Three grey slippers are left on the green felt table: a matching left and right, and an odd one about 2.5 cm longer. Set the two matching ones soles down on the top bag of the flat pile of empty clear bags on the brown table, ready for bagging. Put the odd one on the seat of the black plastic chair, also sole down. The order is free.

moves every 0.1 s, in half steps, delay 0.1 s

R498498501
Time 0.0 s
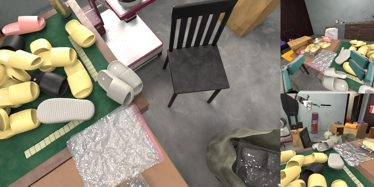C572 R477567348459530414412512546120e465516473

R487514492508488497500
R471542478516468492500
R458560473521454488500
R456566474525450488500
R461564478525454488500
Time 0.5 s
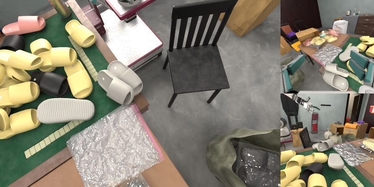C572 R471577343482543411404513526120e463517476

R467560479521458488500e517494457
R472564483520460487500e521492438
R475582488522462483500e513494412
R482592491520464479500
R487602495518466476500
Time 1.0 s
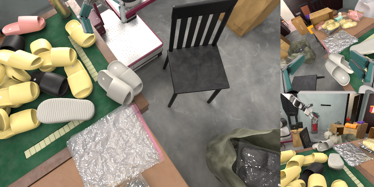C572 R464597338521560422403524492120e466515462

R486604497517468474500
R477596491513470477500
R466584482510470479500
R451570470505470482500
R439556464499470484500
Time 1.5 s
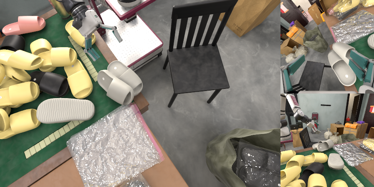C572 R457622334554560441416545470120e463522424

R430552460496470483500
R429546459494470484500
R426548458494470484500
R428546457494472484500
R426546458494472487500
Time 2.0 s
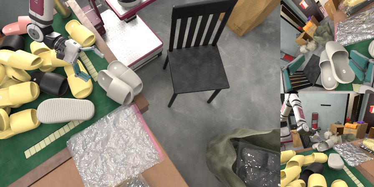C572 R438637322577549459436555447120e444546393

R434542463494474487500
R462524480496486491500
R489504495
hold
hold
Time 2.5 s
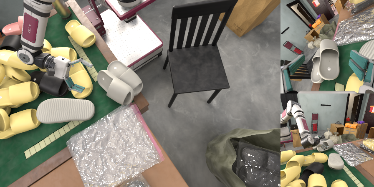C572 R427645316586542470449558436120e428568382

hold
hold
R501492502
R502492503
R502492503
hold
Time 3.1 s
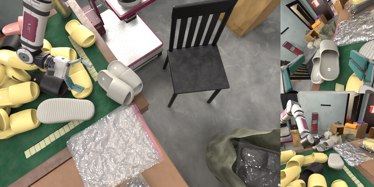C572 R427644316585542469449558437120e429567383

hold
R524528496506498498500
R550558488512498497500
R567568484512500497500
R565556485508500497500
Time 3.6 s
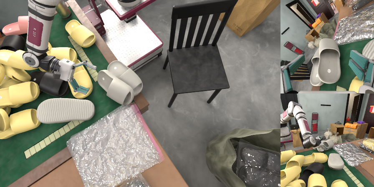C572 R433650314586542472450561439120e430571380

R563544489503500498500
R557536495
R546528500
R537524502
R519512504
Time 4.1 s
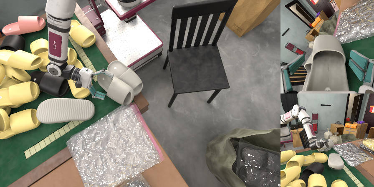C572 R447662312587541473451564441120e437576375

hold
R499496503
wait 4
R498496501
hold
R499496503
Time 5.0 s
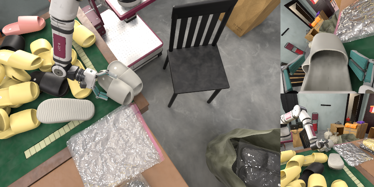C572 R451666312587542473451564441120e438576374

hold
hold
R499496503500500500460
R499496503500500500460
R501496502500500500460
R501496502500500500468
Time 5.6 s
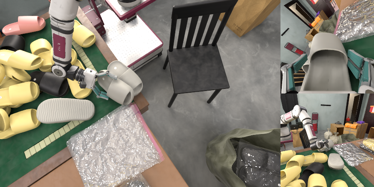C572 R451666312587542473451564441104e437576374

hold
hold
hold
hold
hold
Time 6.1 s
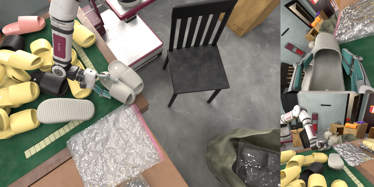C572 R451666312587542473451565441081e438576374

hold
hold
R496470498498500501500
R494444494496500505496
R493434493486500514500
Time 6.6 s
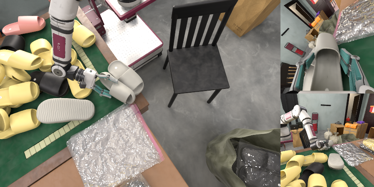C572 R451665312587542473451565441075e438575375

R494438494474500522500
R494438494468500528500
R495446496470500530500
R497464499479500519500
hold
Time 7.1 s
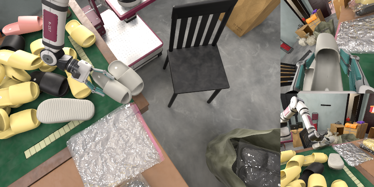C572 R449648309577552463440538430074e444558382

hold
R501496502
hold
hold
R493488454493514512500
R488482407486528522500
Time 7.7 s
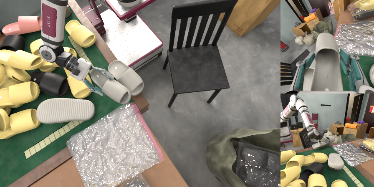C572 R448647309576552461439534429074e445556383

R490480389485532524500
R486486389485534524500
R485492385486532522500
R483500389486528519500
R486508389488526518500
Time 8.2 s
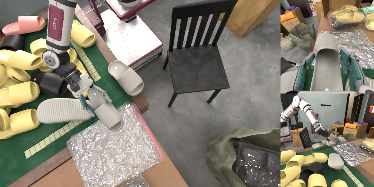C572 R446645284553559439419514443075e454558380

R486512389487524516500
R487516388488524515500
R488516392488524515500
R490524403490520514500
R490534420491516511500
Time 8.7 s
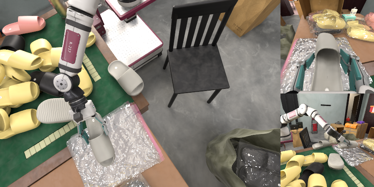C572 R442650251527559424407494463075e459575369

R493548442
R495556465
R495550482
R498538494
R498518501
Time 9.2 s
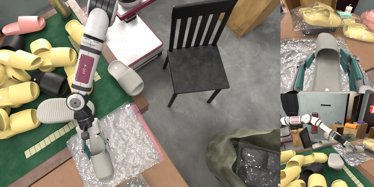C572 R441664237519557420405489470075e458598363

hold
hold
hold
R501494502498500501540
R501494502498500501540
R501494502500500500540
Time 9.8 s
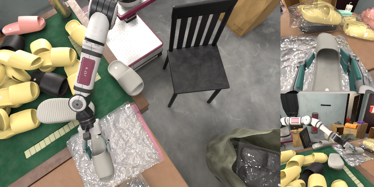C572 R440667236518557420405488470075e457600363

R499496503500500500533
hold
hold
hold
hold
R498456518
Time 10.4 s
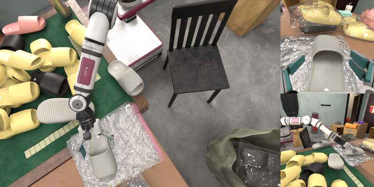C572 R441666236518556419405488470120e457600363

R496416537506500501500
R499400559516500506500
R503420583527498511500
R503432601532500512500
R504446610533502509500
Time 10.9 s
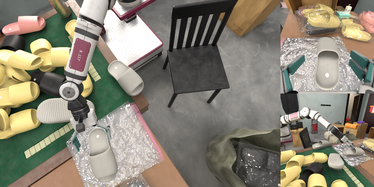C572 R440650248516565426406487468120e464578368

R510462619526506502500
R514478621517510493500
R519492625508514487500
R522500625503516483500
R522502623502514482500
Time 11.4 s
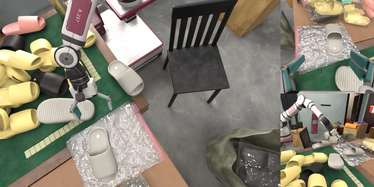C572 R443642279512577437404494474120e475552383

R524504621499510481500
R523508620497500485500
R522514615494490487500
R518518606492478491500
R518520599488468493500
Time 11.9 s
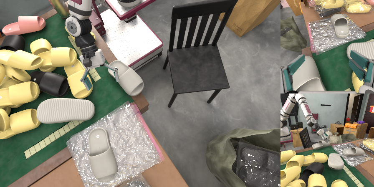C572 R448644310520572434403507478120e471536399

R518524594485458496500
R518528591483448500500
R517530590481444501500
R515526584481446501500
R510514554487466499500
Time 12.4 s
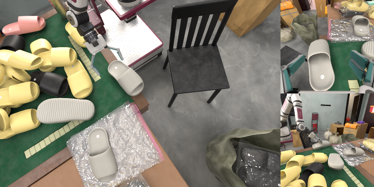C572 R453651335547562438419503442120e462538398

R505504521496486498500
hold
hold
hold
hold
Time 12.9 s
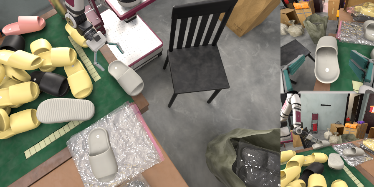C572 R454654342557559442429500430120e457540395

hold
R499498503
hold
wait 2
R520526479
R540554459498498501500
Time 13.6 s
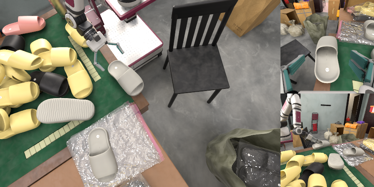C572 R454654342557559442429500430120e457541394

R548564456
R535552467
R527544472500500500500
R518538481
R511520491
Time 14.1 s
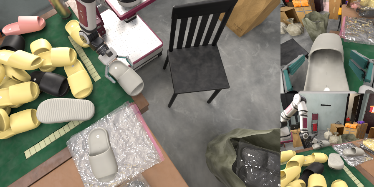C572 R464669332558559443430500429120e461552383

hold
hold
hold
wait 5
R498496501500500500460
R498496501500500500460
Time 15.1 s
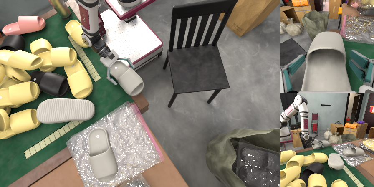C572 R465672331558559443430500429120e461555381

R499496503500500500460
R501496502500500500464
hold
hold
hold
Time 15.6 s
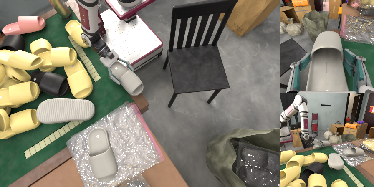C572 R465671331558559443430500429088e461555381

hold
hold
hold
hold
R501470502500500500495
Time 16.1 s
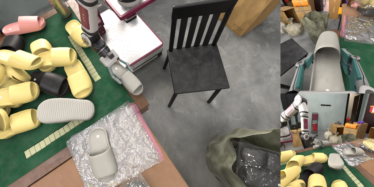C572 R465671331558559443430500429076e461555381

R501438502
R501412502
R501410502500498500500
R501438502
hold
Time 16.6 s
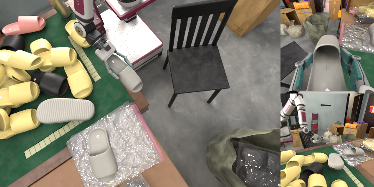C572 R465654331558559443430500429079e463543392

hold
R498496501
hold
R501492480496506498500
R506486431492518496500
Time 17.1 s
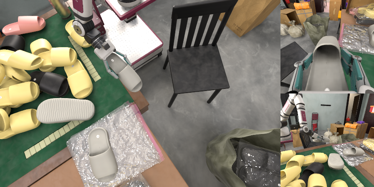C572 R465653330558559443430500429081e463541393

R510482392490526492500
R511480380489528491500
R509484381489526491500
R511488380489524491500
R512494378490524492500
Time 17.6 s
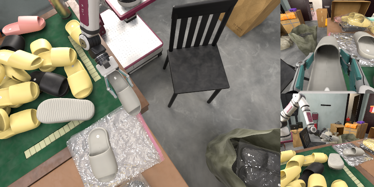C572 R468650301548549427416501446075e467547387

R512498378490522492500
R510502382491520494500
R511504380491518494500
R511508384491518494500
R508516393492518496500
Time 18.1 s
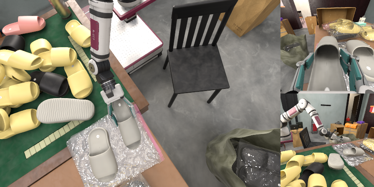C572 R471652268537541416408503461075e471561376

R507530413495514496500
R506550441
R503558464
R500550486497502499500
R499532498
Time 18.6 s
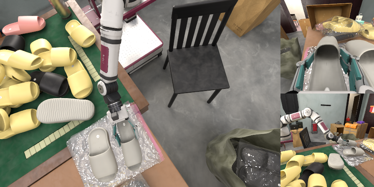C572 R473664250531538413405504468075e473581367

R501514502
hold
hold
hold
R499496503500498500540
R499496503500498500540
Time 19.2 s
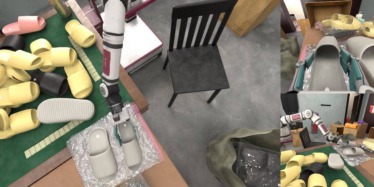C572 R473668250531537412405504468075e473585365

R498496501500500500540
R499496503500502500533
R499496503
R501494502
hold
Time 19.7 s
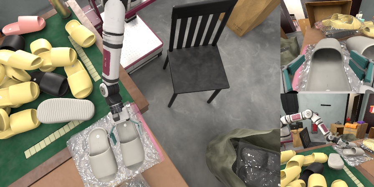C572 R473668250531537413405504468120e473585365

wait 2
R495456513
R486420522500504500500
R471408515502520499500
R457426505505536497500
R445438501507546496500
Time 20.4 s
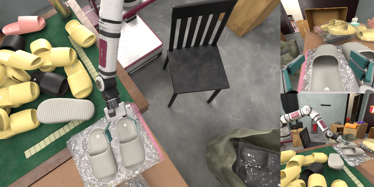C572 R470655252525538411403505475120e475574370

R438444501507554496500
R436454512509558499500
R437466528511558502500
R436476545514558503500
R438484558515556504500
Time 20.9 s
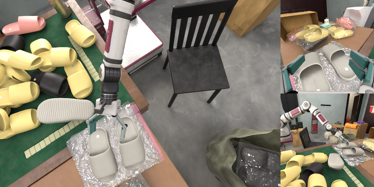C572 R453643254483544412403507522120e489566376

R438486566516556506500
R441488566516556506500
R441490566516558506500
R444494564513556505500
R448502559509558503500e532574483
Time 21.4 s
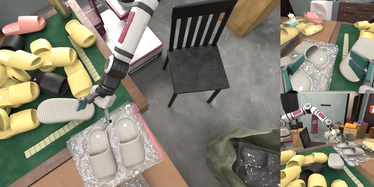C572 R437640270443554439426497567120e510573379

R454510550506558501500e515580476
R465524538501558497500
R467532530494556494500
R471536525489556495500
R476534521489552495500
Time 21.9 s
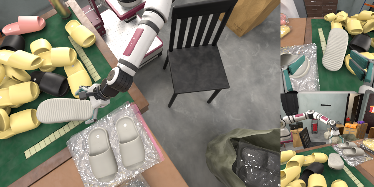C572 R426644281422557473464495593120e511591373

R486522514495532496500
R493504507499512498500
hold
hold
R498496501
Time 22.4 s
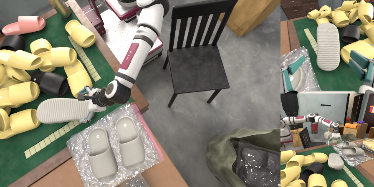C572 R422651285419559495494501600120e504599368

hold
R484512501
R457542500
R439562502500502500500
R443562502e464548486
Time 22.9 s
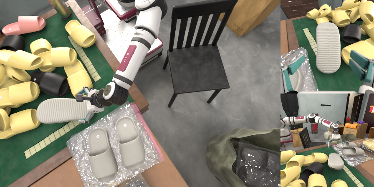C572 R418655285419559495494501600120e501602367

R460554501
R476546500
R488532501
R495512503
hold
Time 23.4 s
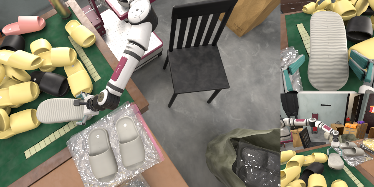C572 R408669284419559495495501600120e493612364

hold
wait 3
R503496501
hold
hold
hold
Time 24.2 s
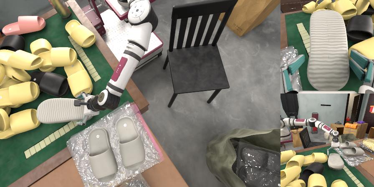C572 R408670284419559495495501600120e493612364

R499496503498500501463
hold
hold
hold
hold
hold
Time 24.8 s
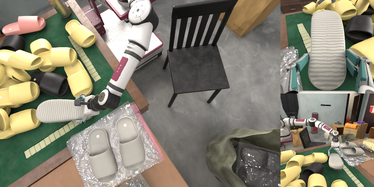C572 R408670284419558495495502600101e494612364

hold
hold
hold
hold
R497460502501500497496
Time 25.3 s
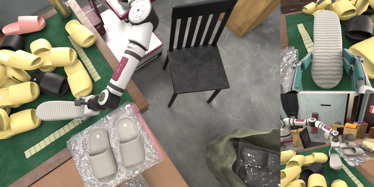C572 R409670284419558495495502600086e494612364

R495422503
R494400502500500500500
R491404501
R479408502500500500508e489458502
R472412502
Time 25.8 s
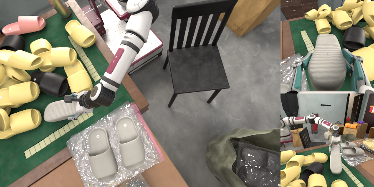C572 R407652284419559495495501600085e494600365

R466414499
R461414500498500501506
R457416500
R458418499
R460422501499500503509
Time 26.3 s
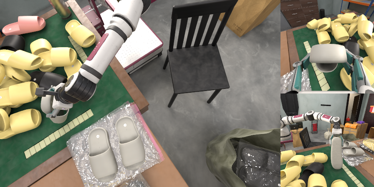C572 R398630284420559495495501600084e485589366

R462428501
R475452502
hold
R501496502500500500500
R501494502
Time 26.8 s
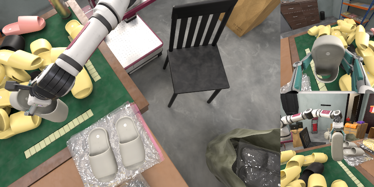C572 R390617283419559495495501600084e477584366

hold
hold
hold
R547488524500496500490e571478515
R594482547499492498500e633450541
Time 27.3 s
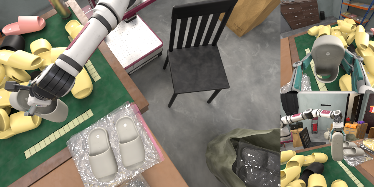C572 R390617284419559495495501600085e476584366

R623476557499490498500e644440557
R612478559502492499500e619452559
R612480555502492499500e608462564
R616478557502492499500
R616480557502492499495
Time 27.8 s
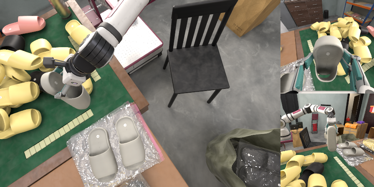C572 R421612298421559487485501599078e509571380

R612482555502490499500
R612484555502488499500e577472586
R611490558502488499500e575480590
R610496559502484499500e570484593
R608498560502480499500
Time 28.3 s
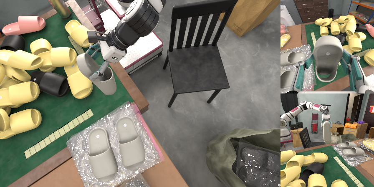C572 R451609314423560479474501597076e532562403

R608508560503478498500
R604512558503476498500
R603518561503472498500e535482606
R602524562503468498500e530486610
R599530561503466498500e518484606
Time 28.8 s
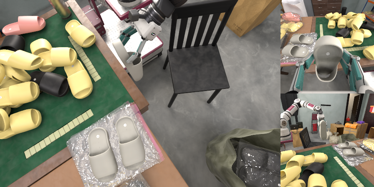C572 R477613328430562464454500589076e544556432

R597536562502464496500e507482604
R596540563502460496500e499482602
R597542565503458498500
R598544564505458497500
R598544564505460497500
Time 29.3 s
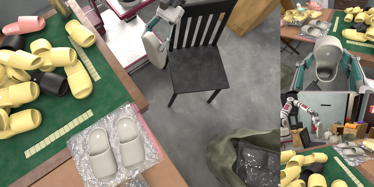C572 R507625347450564441423499564076e546552461

R593546563505462497500
R595550562507462496500e485494556
R592554558508464497500
R588558556509468496500
R587564555511472495500
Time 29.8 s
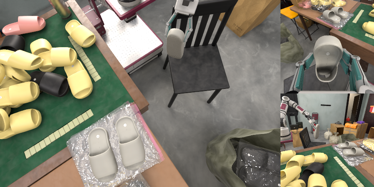C572 R532639363474568432406498534076e542550478

R583568552514474496500
R582572551515476497500
R580574547517480496500
R579582546519484497500
R578584544519484497500
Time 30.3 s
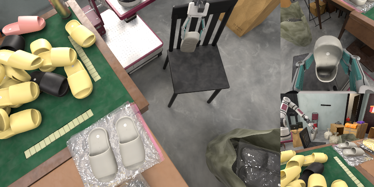C572 R553658376490576436401498514076e544552479

R575584544521486498500
R575584544522486497500
R574584542521486495500e527532451
R572584543519486497500e529540454
R574584542521486498500e529544449
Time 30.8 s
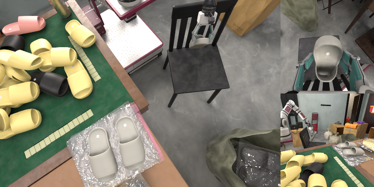C572 R576685389499588452400498499076e552560468

R570578540521488498500e526544449
R543546524513492498500e514526464
R513510508505496497500e503506483
R499496498
hold
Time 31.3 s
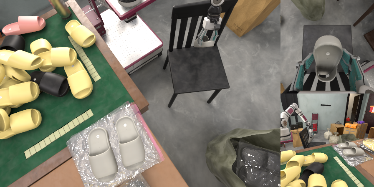C572 R588699396503592462400500491076e557569460

hold
hold
R494494499
hold
R494496499
hold
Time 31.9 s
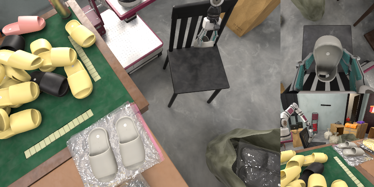C572 R588699396503592462400500491076e557569459

hold
hold
R501522480503500501500
R502548460504500499500
R500562450506500498500
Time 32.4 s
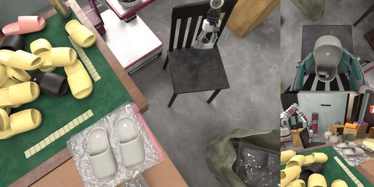C572 R588701394503593463400500491076e558571457

R501558451506500498500
R503558447510500501500
R504556445514500500500
R501558441519500499500
R500560447519500499500
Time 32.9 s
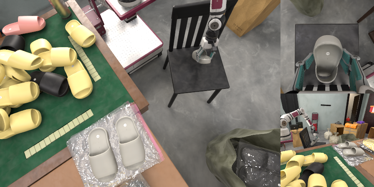C572 R589720379502596472400500492076e560585435

R502562453517500500500
R502564460514500500500
R501566466512500499500e483578442
R499560474509500499500e486572461
R499554481509500499500e488568472
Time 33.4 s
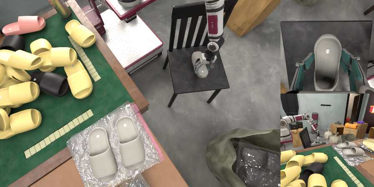C572 R590738367500599487400499492076e555603412

R500550486506500498500e487562477
R499544491
R498540494502500499500
R499522498
R500506500500500500507
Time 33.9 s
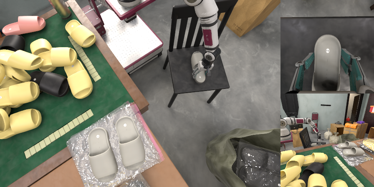C572 R590751364501600492400500492078e551619406

R498502501498500501505
R498502501
hold
hold
R498502501500500500540
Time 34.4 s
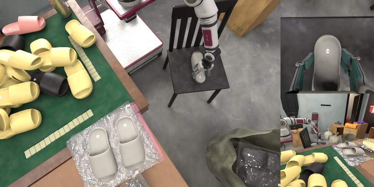C572 R590751364501600492400500492076e551620406

R498502501500500500540
R498500501500500500540
hold
hold
hold
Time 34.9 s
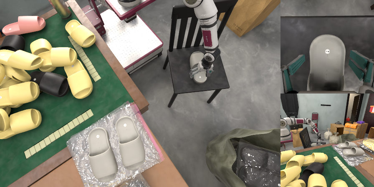C572 R590752364501600492400500492119e551621406

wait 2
R500458500
R498422501
R501402504
R497402507
R499398510
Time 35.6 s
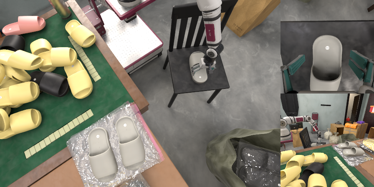C572 R590739364501600492400500492119e551607406

R499392513e498408526
R497392514e492406532
R497396514e488416525
R497436509e492448513
R498474504
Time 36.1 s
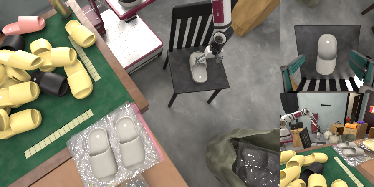C572 R590712368501600492400501492119e549583412

hold
hold
hold
hold
hold
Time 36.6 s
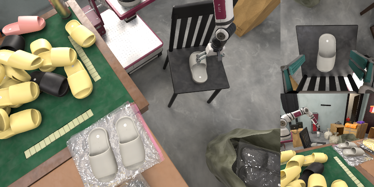C572 R590710368501600492400500492120e549581412

R498496501
hold
hold
hold
hold
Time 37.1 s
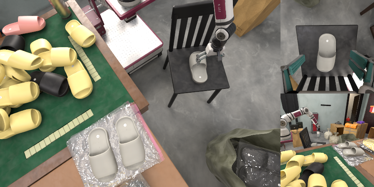C572 R590710368501600492400500492119e549581412

done
